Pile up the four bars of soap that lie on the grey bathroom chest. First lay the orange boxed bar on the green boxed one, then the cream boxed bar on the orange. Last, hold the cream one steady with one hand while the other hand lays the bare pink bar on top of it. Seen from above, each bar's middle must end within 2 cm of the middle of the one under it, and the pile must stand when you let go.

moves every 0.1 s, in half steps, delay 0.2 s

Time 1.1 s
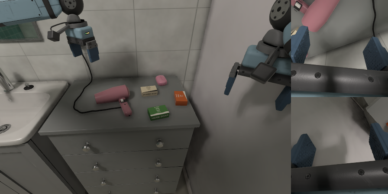C537 R564553315500600500417500556094e564545223 L440552382500600500417500556094e350512340

hold
R500504500 L500504500
R500516500e500516500 L500516500e500516500
R500530500e500532500 L500530500e500532500
R500544500e500542500 L500542500e500542500
R499552502e499544498 L502552501e501544498
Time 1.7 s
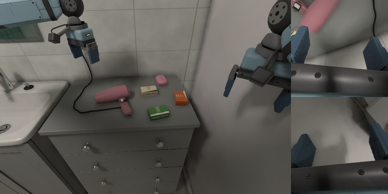C537 R564555315500600500417500556094e564546223 L440555382500600500417500556094e350513339

R500550500e499544498 L500552500e501544498
R500542500e500542500 L500542500e500542500
R500540500e500542500 L500540500e500542500
R500542500e500542500 L500542500e500542500
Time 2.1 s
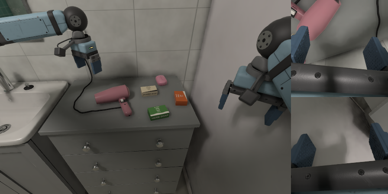C537 R564566315500600500417500556094e564555222 L440565382500600500417500556094e350523339

R500542500e500542500 L500542500e500542500
R500540500e500542500 L500540500e500542500
R500540500e500542500 L500540500e500542500
R500534500e501540502 L500534500e499540502
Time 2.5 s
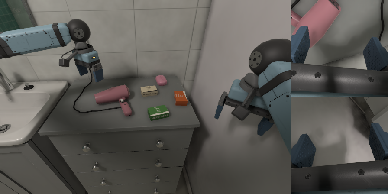C537 R564575315500600500417500556094e564565222 L441575382500600500417500556094e350532339

R500522500e503532505 L500522500e499530502
hold
hold
hold
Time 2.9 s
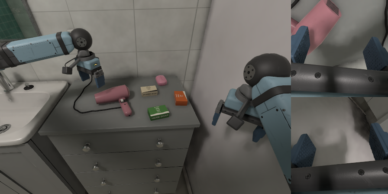C537 R564581315500600500417500556094e565573223 L441581382500600500417500556094e350541339

hold
hold
L537502499500494500500
L575502497500488500500
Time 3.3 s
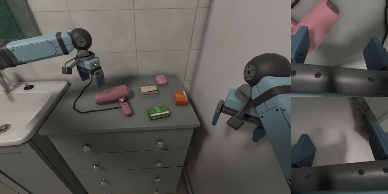C537 R564581315500600500417500556094e565573223 L440581382500600500417500556094e350541339

L598502497500484500500
L608502497500482500500
L610502498500482500500
L610502498500482500500
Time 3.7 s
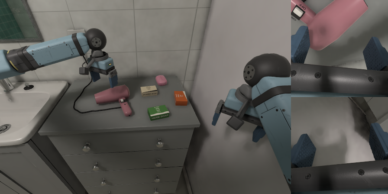C537 R564581315500600500417500556094e565573223 L457581381500600500412500548094e363547342

L611502496500482500500
L611502496500482500500
L610502498502482499500
L611504496502484499500
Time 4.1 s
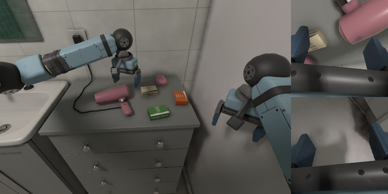C537 R564581315500600500417500556094e565573223 L482581381500600499406500535094e387553345

L611504496500484500500
L610506498500482500500
L610510498501482498500
L608514497501482498500
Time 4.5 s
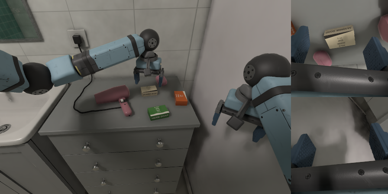C537 R564581315500600500417500556094e565573223 L506582381499600499403500523094e411554346

L604520496502482499500
L598526497502484499500e595470484
L579526498500486500500e578470485
L554522500500490500500
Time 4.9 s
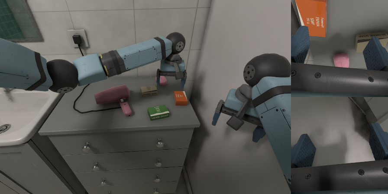C537 R564581315500600500417500556094e565573223 L530586380500600500400500509094e435551342

L527514501
L508506502501498498500
hold
hold
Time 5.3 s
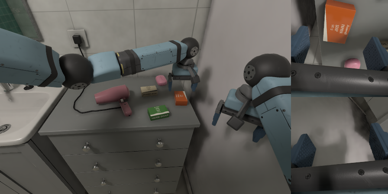C537 R564581315500600500417500556094e565574223 L540589380499600500400499503094e448546339

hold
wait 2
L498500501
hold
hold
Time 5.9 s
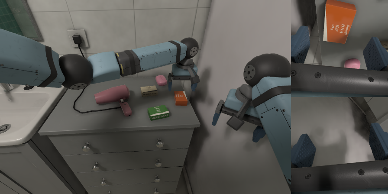C537 R564581315500600500417500556094e565574223 L540590380500600500400500503094e448546339

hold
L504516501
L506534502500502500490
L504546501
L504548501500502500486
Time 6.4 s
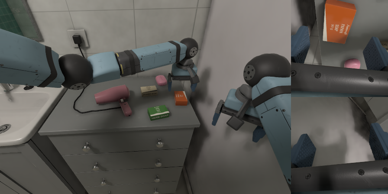C537 R564581315500600500417500556094e565574223 L540591380500600500400500503094e449546339

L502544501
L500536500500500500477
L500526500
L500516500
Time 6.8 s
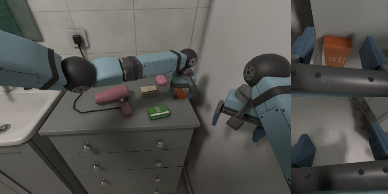C537 R564581315500600500417500556094e565574223 L540601380500600500400500504078e451547337

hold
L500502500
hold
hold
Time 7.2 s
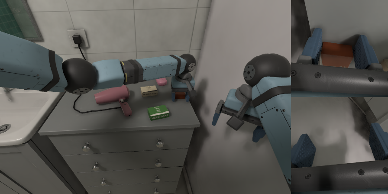C537 R564581315500600500417500556094e565574223 L540605380500600500400500504055e452547336

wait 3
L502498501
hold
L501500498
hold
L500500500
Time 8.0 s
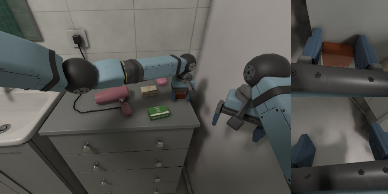C537 R564581315500600500417500556094e565574223 L541605380500600500400500504055e452547336

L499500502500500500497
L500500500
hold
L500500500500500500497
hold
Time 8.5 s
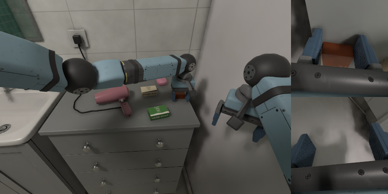C537 R564581315500600500417500556094e565574223 L541605380500600500400500504053e452547336

hold
L497486497500506500500
L488462491500518500500
L478448482501532498500
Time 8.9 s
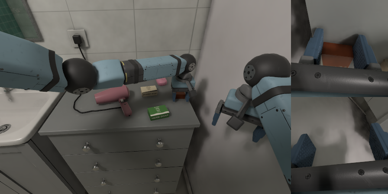C537 R564581315500600500417500556094e565574223 L540605380500600500400500504052e452547336

L470448473500544500500
L463460469500554500500
L460470465500556500500e440510524
L454482461500556500500
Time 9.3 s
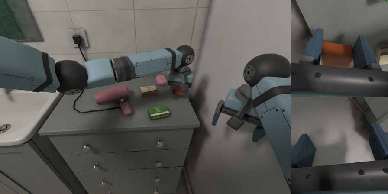C537 R564581315500600500417500556094e565574223 L535594376500600500405500531052e444550339

L451490460499556502500
L449496458499558502500
L451498458500558500500
L453504459500556500500
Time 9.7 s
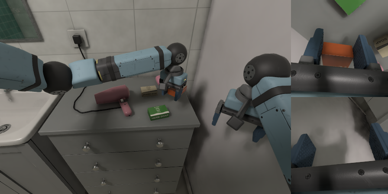C537 R564581315500600500417500556094e565574223 L525590367500600500427500568052e430553343

L454508461499552502500
L459510467498546501500
L469512475498536499500
L483510485500522500500
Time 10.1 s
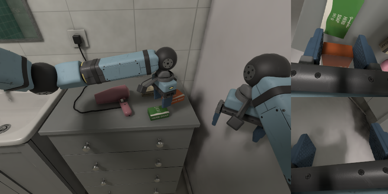C537 R564581315500600500417500556094e565574223 L515591358500600500460500592052e418554345

L493504494500508500500
hold
hold
L502500501501500496500
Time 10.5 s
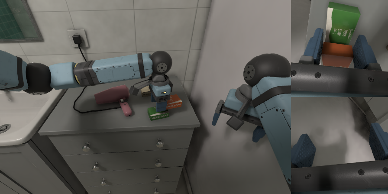C537 R564581315500600500417500556094e565574223 L512593355500600500473500596052e413555345

L504500501502500492500
L504502501502500492500
L504504501
hold
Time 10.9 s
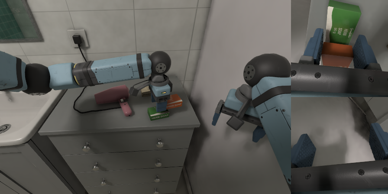C537 R564581315500600500417500556094e565574223 L512593356503600501473500596052e412555345

L500502500500500500524
hold
hold
L500500500
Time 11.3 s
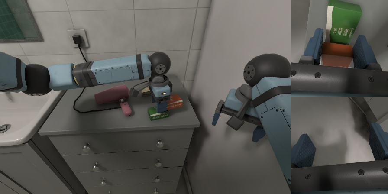C537 R564581315500600500417500556094e565574223 L513594356504600501473500596052e412555345

hold
hold
L499472502
L498444508500500500504
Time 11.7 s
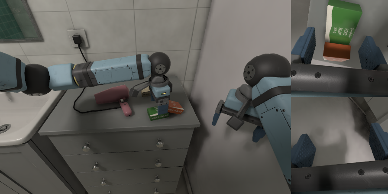C537 R564581315500600500417500556094e565574223 L513594356504600501473500596076e411555345

L488448536500502500500
L478468567499506502512
L474486584499506504500
L473500588499506504506
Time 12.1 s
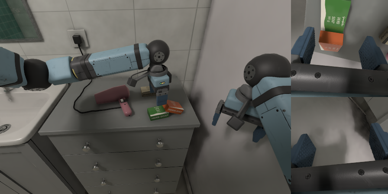C537 R564581315500600500417500556094e565574223 L511585361504600501474500597087e411552348

L473512588499506502500e486472521
L473520588499506502500
L472528582501506502500
L477536571501506502500
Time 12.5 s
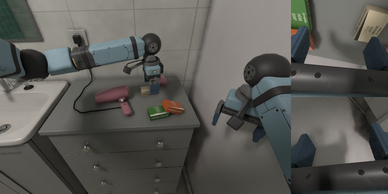C537 R564581315500600500417500556094e565574223 L505585380502600500479500598094e408546352

L484534554
L489526534499502502500
L493514517
hold
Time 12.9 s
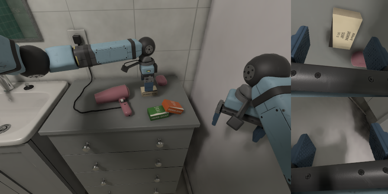C537 R564581315500600500417500556094e565574223 L500592394500600500483500598094e408544354

hold
hold
L510510501
L518520503500500500490
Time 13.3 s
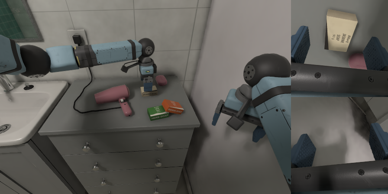C537 R564581315500600500417500556094e565573223 L500593395500600500483500599094e409544354

L516530502
L510538501500500500484
L504536501
L502528501500500500477
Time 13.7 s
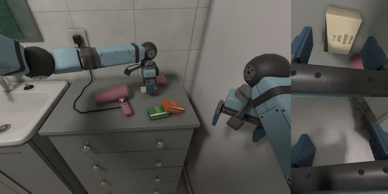C537 R564581315500600500417500556094e565573223 L503599396500600500483500599078e412544353

L502520501
L500514500
hold
hold
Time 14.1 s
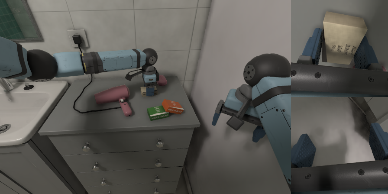C537 R564581315500600500417500556094e565573223 L503604396500600499483501599055e414546352

hold
L500500500500500500497
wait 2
L500500500500500500497
hold
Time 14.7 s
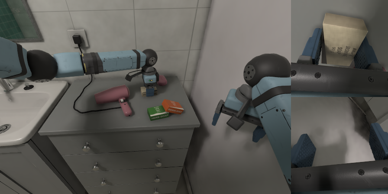C537 R564581315500600500417500556094e565574223 L503605396500600500483500599052e414547351

hold
L501482496500494500500
L503452490500480500500
L505432481500464500500
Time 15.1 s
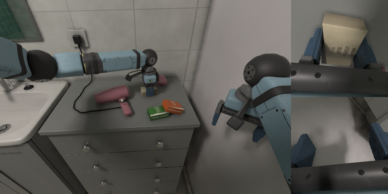C537 R564581315500600500417500556094e565573223 L503604396500600500482500598052e414547351

L506428470500450500500
L509438459500442500500
L512450447500438500500
L513464435500438500500e500520485
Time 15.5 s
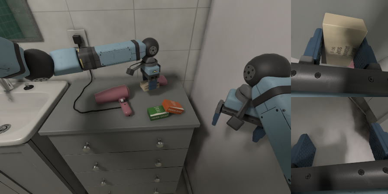C537 R564581315500600500417500556094e565574223 L504590391500600500454500589052e412546352

L514478429500438500500e503526480
L517490428500438500500e510532471
L517496426500438500500
L515502425500438500500
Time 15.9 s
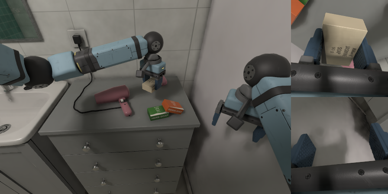C537 R564581315500600500417500556094e565574223 L507584376500600500418500558052e412551349

L515508427498440499500
L514508438498446499500
L510510453500458500500
L506510470500474500500
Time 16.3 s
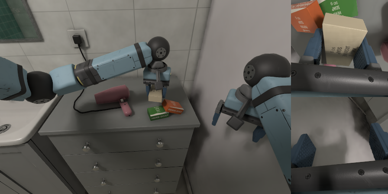C537 R564581315500600500417500556094e565573223 L511584361500600500401500515052e415559340

hold
hold
hold
L500512500
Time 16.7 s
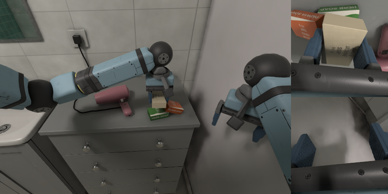C537 R564581315500600500417500556094e565573223 L512586355500600500400500499052e417564335

L501524498
L501524498
L500516500
L500508500
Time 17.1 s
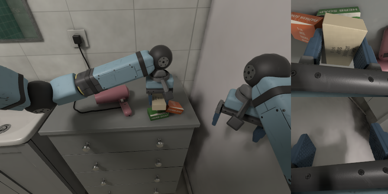C537 R564581315500600500417500556094e565573223 L512589355500600500400500499052e416564334

L500504500500500500525
hold
hold
hold
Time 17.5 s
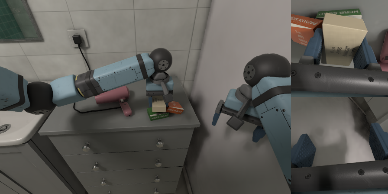C537 R564581315500600500417500556094e565573223 L512591355500600500400500499052e416565334

hold
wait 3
R474502505516492494500 L501468504
R447506511534486490500 L502440515502498501500
R430506513545482487500 L509446546508496500500e516468533
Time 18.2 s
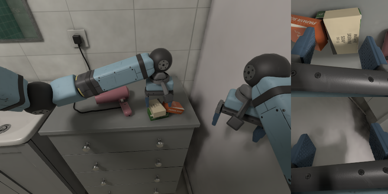C537 R564581315500600500417500556094e565573223 L512591355500600500400500499077e416565334

R424506515550478484500 L516470579514494502507
R422508521552476485500 L519488600516492502500
R422508523552478485500 L520498605516492502514
R420508522552478485500 L520502605516492500500
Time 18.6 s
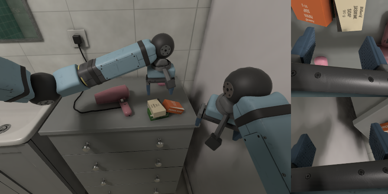C537 R550583318507595531410493543094e560579213 L514581365500600506400500496077e420559340

R421508525552478485500 L521506603518492501503
R422508529554478485500 L518514604518492501500
R423508533554478485500 L519524602518494501500
R428510537552478485500 L518534596518494501500
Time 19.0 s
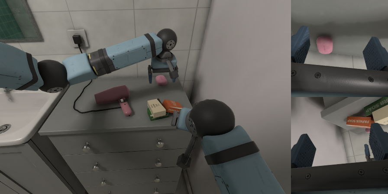C537 R533584323509574566403491524094e555583202 L518581388497598518400499490094e427551345

R436510539548480484500 L517538585516492500500e544466507
R450510534538484487500 L514536566512494501500
R466508528527488493500 L508528548510496501500
R483504516516492496500 L505516522
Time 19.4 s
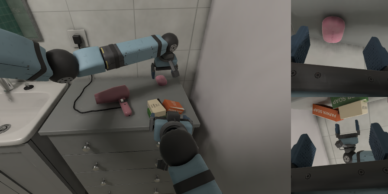C537 R517586331503543590400497505094e547586196 L522588409495596529401500484094e436544348

L500504506
R500502500
hold
L500502500
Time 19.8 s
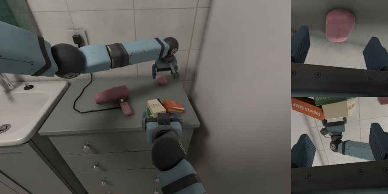C537 R512587334499530595400500499094e544587196 L523591415494594533402500483094e440541347

hold
L502502501
L502502501
hold
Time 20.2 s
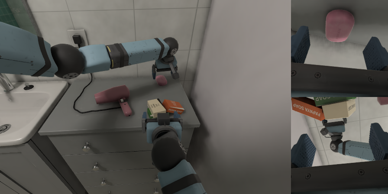C537 R512587334499531595400500499094e544587196 L523591415494594533402500483094e440541347

hold
L493492471497520503500
L485486440492540506500
L479482424488552507500
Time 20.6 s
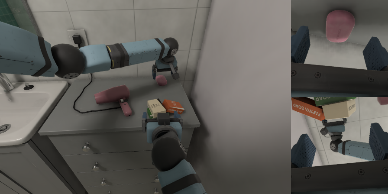C537 R512587334499531595400500499094e544587196 L523591414494594533401500485094e440541347

L479480416485558509500
L478480411485560509500e436516508
L476482409485560509500e442510509
L476482409485560509500
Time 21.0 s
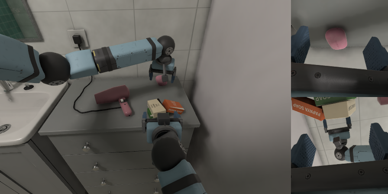C537 R512587334499531595400500499094e544587196 L519587397501597526403495525094e427547348

L476486409485560510500
L474490408485560510500
L474494408485560509500
L476502411485560509500
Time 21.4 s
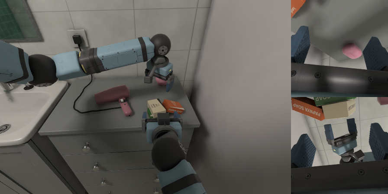C537 R512587334499531595400500499094e544587196 L514583377504599515425493565094e416549349

L475512415485558509500
L480520433488546507500
L487522455490532506500
L493516478495518505500
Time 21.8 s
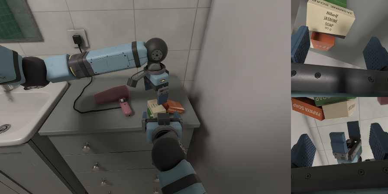C537 R512587334499531595400500499094e544587196 L509584359502600503459498591094e409551349

hold
hold
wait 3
L500498500
hold
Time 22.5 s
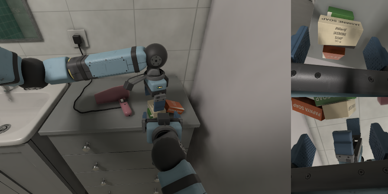C537 R512587334499531595400500499094e544587196 L508587355500600500470500595094e408552348

hold
hold
L508510502
L515522504
L515532504
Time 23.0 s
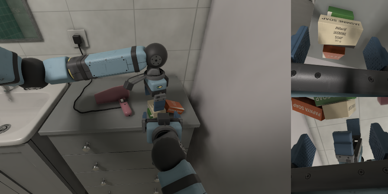C537 R512587334499531595400500499094e544587196 L508587355500600500470500595094e408552348

L509536504
L504534501
L502528501501502498489
L500520500
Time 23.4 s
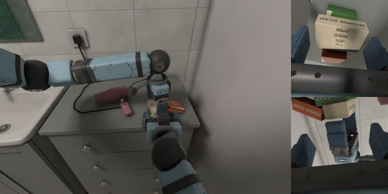C537 R512587334499531595400500499094e544587196 L510593355499600500470500595094e411553347

L500512500500500500500
L500506500
hold
hold
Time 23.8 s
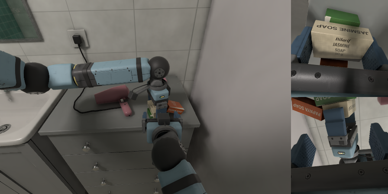C537 R512587334499531595400500499094e544587196 L510598355500600500470500596083e411554346

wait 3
L500500500500500500497
hold
L500500500500500500497
hold
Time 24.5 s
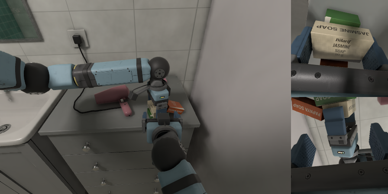C537 R512587334499531595400500499094e544587196 L510598355500600500470500596080e411555346

L497490512500502500500e497488512
L493472533500506500500
L487464559500514500500
L482474578500522500500
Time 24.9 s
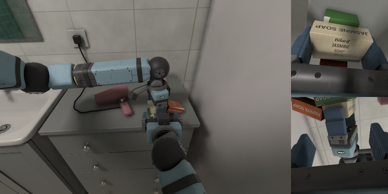C537 R512587334499531595400500499094e544587196 L510597356500600500471500596080e411554346

L481496586500524500500
L482518582500524500500
L486532562500520500500
L490538539500516500500
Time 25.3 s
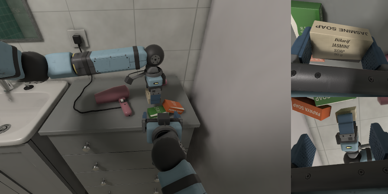C537 R512587334499531595400500499094e544587196 L507593372500600500485500599080e408547352

L495528519500510500500
L498512506
hold
hold
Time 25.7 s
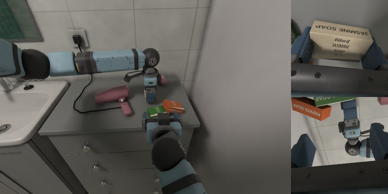C537 R512587334499531595400500499094e544587196 L504600382500600500497500600080e409546353

L500500500
L500508500
L500518500
L500522500
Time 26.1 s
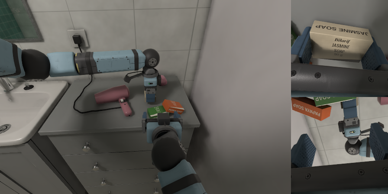C537 R512587334499531595400500499094e544587196 L504600382500600500497500600080e409546352

L500520500
L500512500
L500504500
L502502501500500500514
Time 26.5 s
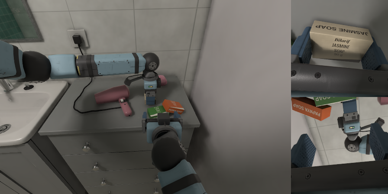C537 R512587334499531595400500499094e544587196 L504604382500600500497500600080e409548351

hold
hold
hold
hold
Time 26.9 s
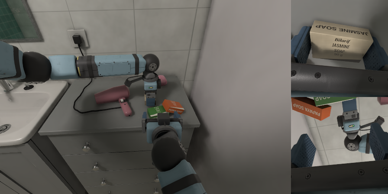C537 R512587334499531595400500499094e544587196 L504605382500600500497500600094e410548351

hold
L501468498
L503438495499496504500
L520428480499490510500
L539440463498486516500
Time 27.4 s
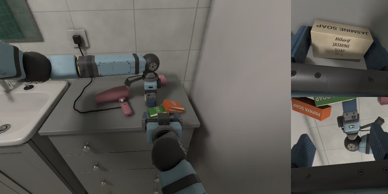C537 R512587334499531595400500499094e544587196 L504603382500600500497500600094e409547352

L557464447497482520500
R502500501 L568488439496482522500e591492485
L570498438497482520500
L563498442497484518500
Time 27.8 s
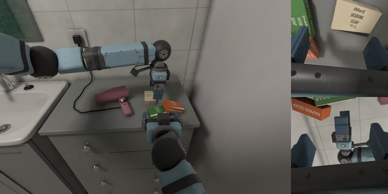C537 R512587334499531595400500499094e544587196 L512590374490599498487501599094e420544352

L550500451498488514500
L536500466499490510500
L519500484
hold
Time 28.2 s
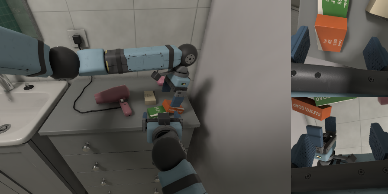C537 R512587334499531595400500499094e544587196 L526590362477597493475500597094e438543347

L500500500
hold
L500502500
L502512501
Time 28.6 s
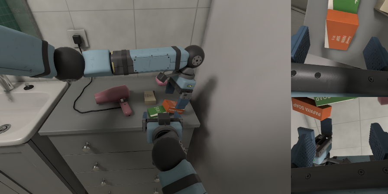C537 R512587334499531595400500499094e544587196 L528590360475596493473500596094e441543346

L501522502499500502490
L502532501
L502536501500500500493
L500532500
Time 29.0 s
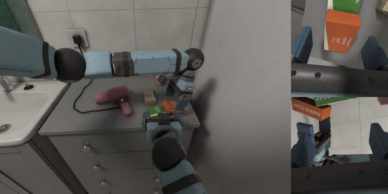C537 R512587334499531595400500499094e544587196 L529593360474596493473500596084e442544345

L500524500500500500477
L500518500
L501512498
hold
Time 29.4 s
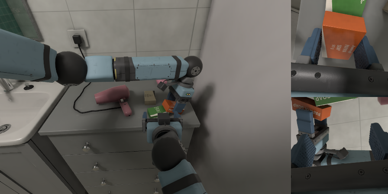C537 R512587334499531595400500499094e544587196 L529599360474596492473500596055e443545343

hold
hold
L501500502500500500497
hold
L500500500
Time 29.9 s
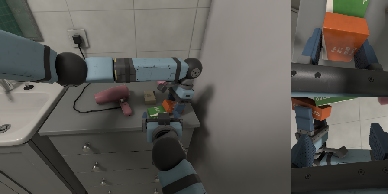C537 R512587334499531595400500499094e544587196 L529601360474596493473500596055e443546343

L498500499500500500497
hold
L500500500
L496486499502500494500
L490460497504500486500
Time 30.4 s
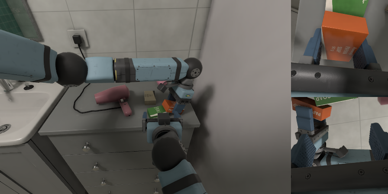C537 R512587334499531595400500499094e544587196 L529601360474596493473500596052e443546343

L479448494506500477500
L463454490509500467500
L450472487510500463500e389520520
L444490485509500465500
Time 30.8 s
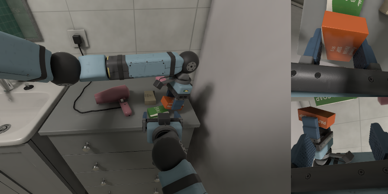C537 R512587334499531595400500499094e544587196 L526594360484599495473500596052e435547346

L452504485508500469500
L466512489507500475500
L479512494504500485500
hold
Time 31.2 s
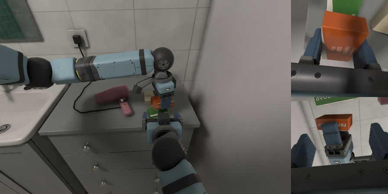C537 R512587334499531595400500499094e544587196 L516590356510599503473500596052e411552348

hold
hold
L500512500
L500524500
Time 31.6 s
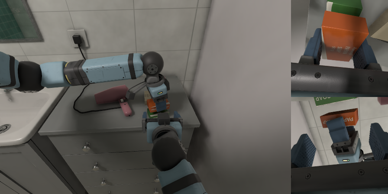C537 R512587334499531595400500499094e544587196 L513592356517598505473500596052e405554347

L500524500
L500516500
L501510498
L501504498500500500524
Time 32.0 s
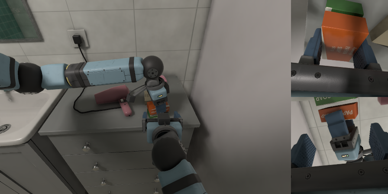C537 R512587334499531595400500499094e544587196 L513596356517598505473500596052e405555346

hold
L500500500
hold
hold
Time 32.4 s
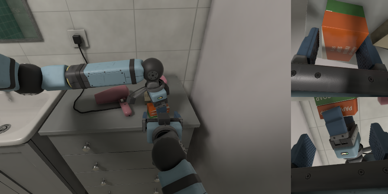C537 R512587334499531595400500499094e544587196 L513597356517598505473500596075e405555345

hold
L499470502498492499500
L497444505498480501503
L493448517495464503500
L490470529495448505508
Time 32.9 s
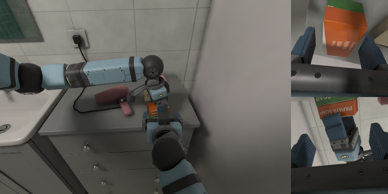C537 R512587334499531595400500499094e544587196 L513593356517598505468501595076e405555346

L488486538494440507500
L484498543492440506507
L484504543493440504500
L485508542495440505503
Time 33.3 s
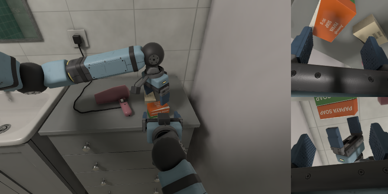C537 R512587334499531595400500499094e544587196 L510587362510599506434502575091e407554346

L485512540494442507500e507504496
L485514540493442504500
L486518538493442504500
L487522534495444505500
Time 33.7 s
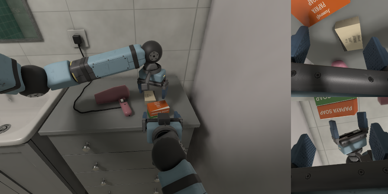C537 R512587334499531595400500499094e544587196 L507589372504600504408502539094e409556344

L491520527497456505500
L495514517497468503500
L498508508499482502500
hold
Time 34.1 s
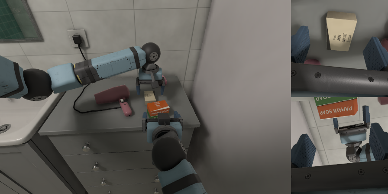C537 R512587334499531595400500499094e544587196 L505593378500600500400500502094e411558342

hold
L500510508
L500520516500500500490
L500530515
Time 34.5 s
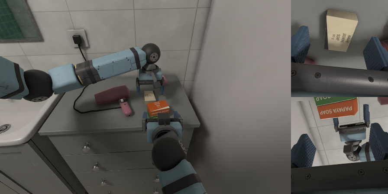C537 R512587334499531595400500499094e544587196 L504594379500600500400500497094e412559342

L500536508501500498484
L499536504
L499530502500500500477
L500520500
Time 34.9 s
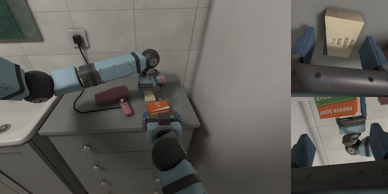C537 R512587334499531595400500499094e544587196 L504601382500600500400500496078e413559341

L500512500
L500506500
hold
hold
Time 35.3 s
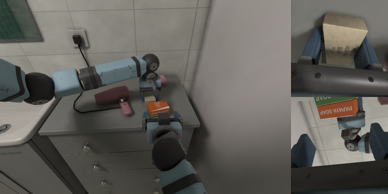C537 R512587334499531595400500499094e544587196 L504605382500600500400500496055e413560340

L500500500500500500497
hold
hold
L500500500500500500497
hold
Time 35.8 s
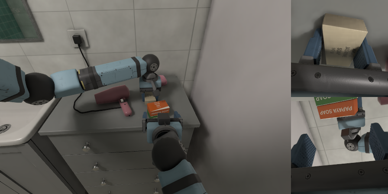C537 R512587334499531595400500499094e544587196 L504605382500600500400500496052e413560340

hold
L500494500
L501470496
L502442492
L506424479e496486515
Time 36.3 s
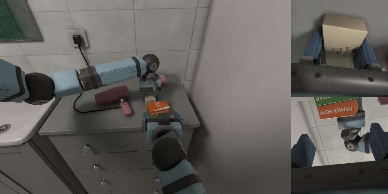C537 R512587334499531595400500499094e544587196 L504604382500600500400500496052e413560340

L510420463500502500500e499488512
L517434444e508498502
L523454429500502500500e513506491
Re506498502 L523478419
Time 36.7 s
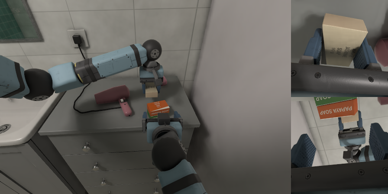C537 R512587334499531595400500499094e544587196 L506588376500600501400500497052e413558342

L523496421498502499500
L518510439
L513514460499502502500
L506510479
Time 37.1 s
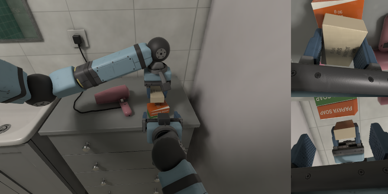C537 R512587334499531595400500499094e545587196 L511584359501600500400501499052e415561339

hold
hold
hold
L500512500
L500524500
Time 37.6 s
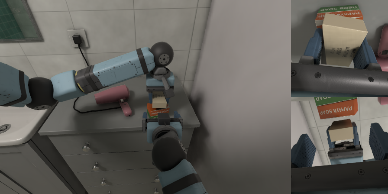C537 R512587334499531595400500499094e545587196 L512586355500600500400500499052e417563337

L500524500
L500516500
L500508500
L500504500500500500525
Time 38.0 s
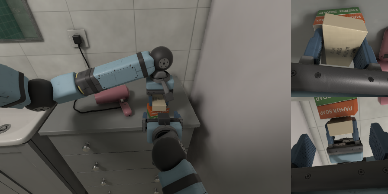C537 R512587334499531595400500499094e545587196 L512590355500600500400500499052e416564336

hold
hold
hold
hold
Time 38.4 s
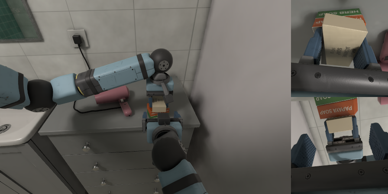C537 R512587334499531595400500499094e545587197 L512591355500600500400500499053e416564335

hold
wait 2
L501466504
L502438515502498499500
L510446548508496500500
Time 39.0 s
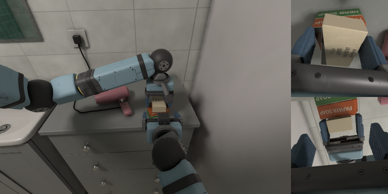C537 R512587334499531595400500499094e545587197 L512591355499600500400499499077e416564335

L516472581512494501507
L519488600516492502500e524460535
L520498605518492501514e524460533
L520502605518492501500e528462526
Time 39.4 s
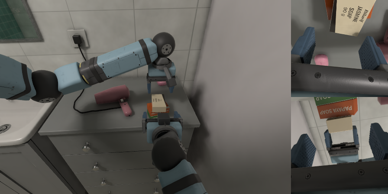C537 R512587334499531595400500499094e545587196 L515581368499600507400500496083e420559340

L519506602516494500503e532464521
L519514602516494500500e535464517
L519524602518492501500
L518534596518492501500
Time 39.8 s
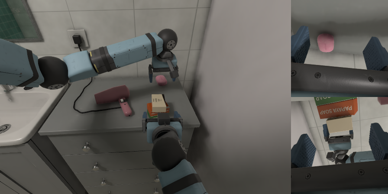C537 R512587334499531595400500499094e545587197 L519581391497598519401499490094e426550346

L517538585516494500500
L511536567514494502500
L508528548510496501500
L504516524
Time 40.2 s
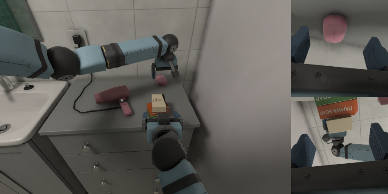C537 R512587334499531595400500499094e545587196 L522589411495595530401500484094e436543348

L500506506
hold
L500502500502500501500
hold
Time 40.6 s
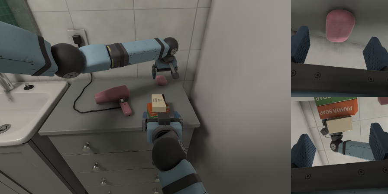C537 R512587334499531595400500499094e545587196 L523592415494594533401500483094e440541348

hold
R500504515 L498506514
R501508529500500500491 L497514528500500500492
R500512539 L495528534
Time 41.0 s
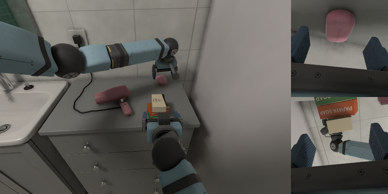C537 R512587335499531595400500499094e545587196 L523592415494594534401500483094e440541348

R501514542500500500485 L494536531500500500494
R500510539 L496536522
R500508531498500499476 L499532510500500500481
R501506521 L499524504
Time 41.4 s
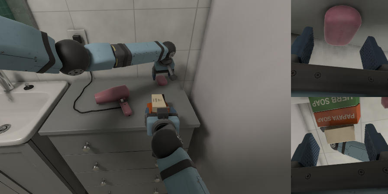C537 R512589343499530595400500499079e543586203 L521598422494594534401500483081e445538347

R501504513500500500500 L500514500
R500502506 L500506500
hold
hold
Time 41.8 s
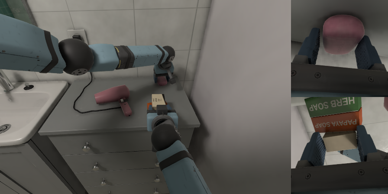C537 R512590347499531595400500499055e542586208 L521603423494594534401500483062e449537346

L500502500
R500500500500500500497 L500502500500500500497
hold
L500500500500500500497
R500500500500500500497
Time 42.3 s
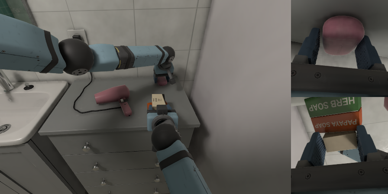C537 R512590348499531595400500499055e542586208 L521603423494594534401500483059e449537345

L500498500500500500497
R500500500500500500497
L500500500
hold
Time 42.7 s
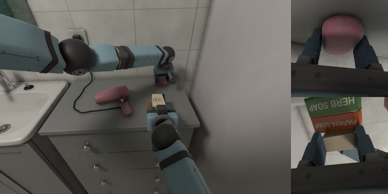C537 R512590348499531595400500498052e542586208 L521603423494594534401500483055e449537345

L500494500500502500500
L500466494500508500500
L497436487500518500500
L497418479501534498500e428510531
L499412471500550500500e423504532
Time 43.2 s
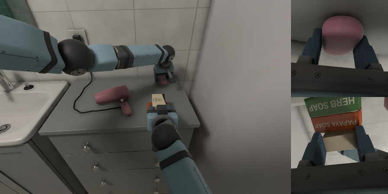C537 R512590348498531595400500498052e542586208 L521600423495594534401500485055e446538346

L497420456500558500500e425506526
L495434439498560499500
L491452423498560501500
L489470414500560500500
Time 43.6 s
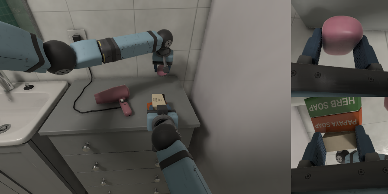C537 R512590348499531595400500498052e542586208 L521582416507594534402500519055e430540352

L489488408500560500500
L488496406498558499500
L488500404498560501500e446510500
L489502402499560502500e452504502
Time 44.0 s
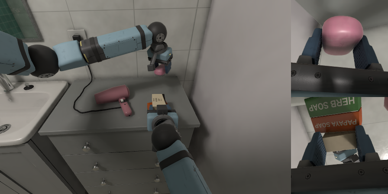C537 R512590348499531595400500499052e542586208 L519574398521594528420500560055e415544353

L488502404500560500500
L486502403498560499500
L486506405498558499500
L488510410498554499500
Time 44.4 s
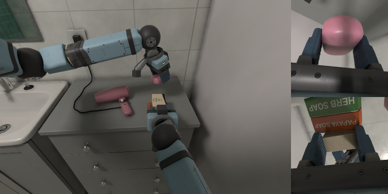C537 R512590348499531595400500499052e542586208 L516574377530594517454499589055e405546353

L490512427500544500500
L493512448500532500500
L496506474498518501500
L500502492
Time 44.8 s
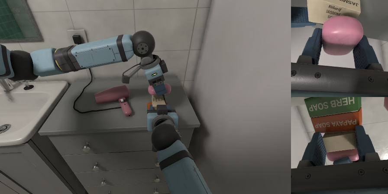C537 R512590348499531595400500499052e542586208 L514576358534594504491499600055e399547352

hold
hold
L500514500
L499526502
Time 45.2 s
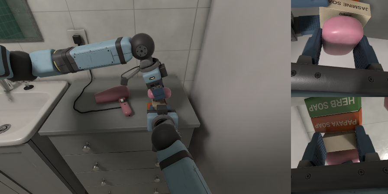C537 R512590348499531595400500499052e542586208 L513577355534594500499500600055e398547352

L499524502
L500516500
L501508498
L500504500501500498525
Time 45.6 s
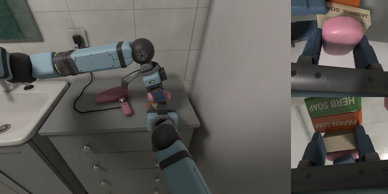C537 R512590348499531595400500499052e542586208 L513581355534594500499500600055e398548351

hold
hold
hold
L500500500
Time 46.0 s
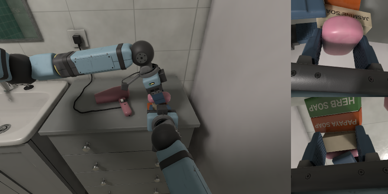C537 R512590348499531595400500499052e542586208 L513582355535594500499500600062e398549350

hold
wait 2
L500484500
R500500500500500500524 L500466500500500500504
L499450502
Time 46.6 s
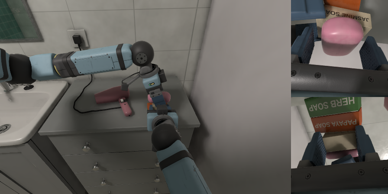C537 R512590348499531595400500499052e542586208 L513582355535594500499500600080e398549350

R501500498500500500523 L499444504499500502509
R499498487 L499444510
R501496473500500500512 L501448519500500500503
R501490457 L501458521
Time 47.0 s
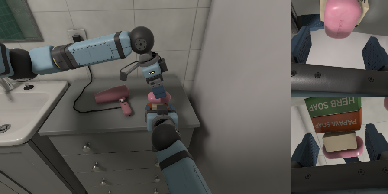C537 R512590347499531595400500499081e542586208 L513571356534594500499500600089e399546353

R501486442e513504450 L501468521
R499486440e514504448 L500478516
R499486448e510502453 L499486512
R500490461 L500494506
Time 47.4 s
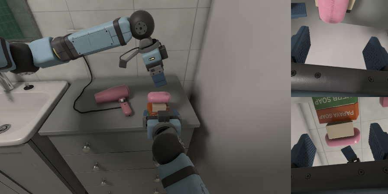C537 R512588337499531595400500499093e544587200 L513562360534594500499500600092e400542356

R500492475
R501496488 L500500500
hold
hold
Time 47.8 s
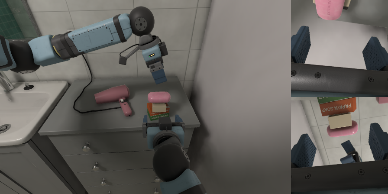C537 R513586329499531595400500499093e546587192 L513561361534594500499500600092e400541356

hold
hold
hold
hold
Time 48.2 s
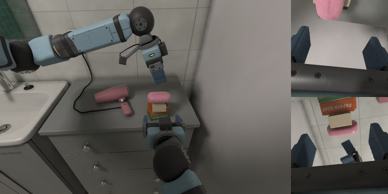C537 R513586329499531595400500499093e546587192 L513561361534594500499500600092e400541356

hold
hold
hold
hold
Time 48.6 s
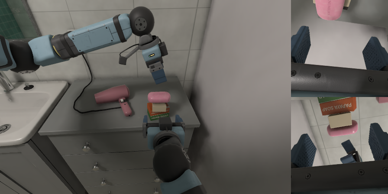C537 R513586329499531595400500499093e546587192 L513561361534594500499500600092e400541356

done
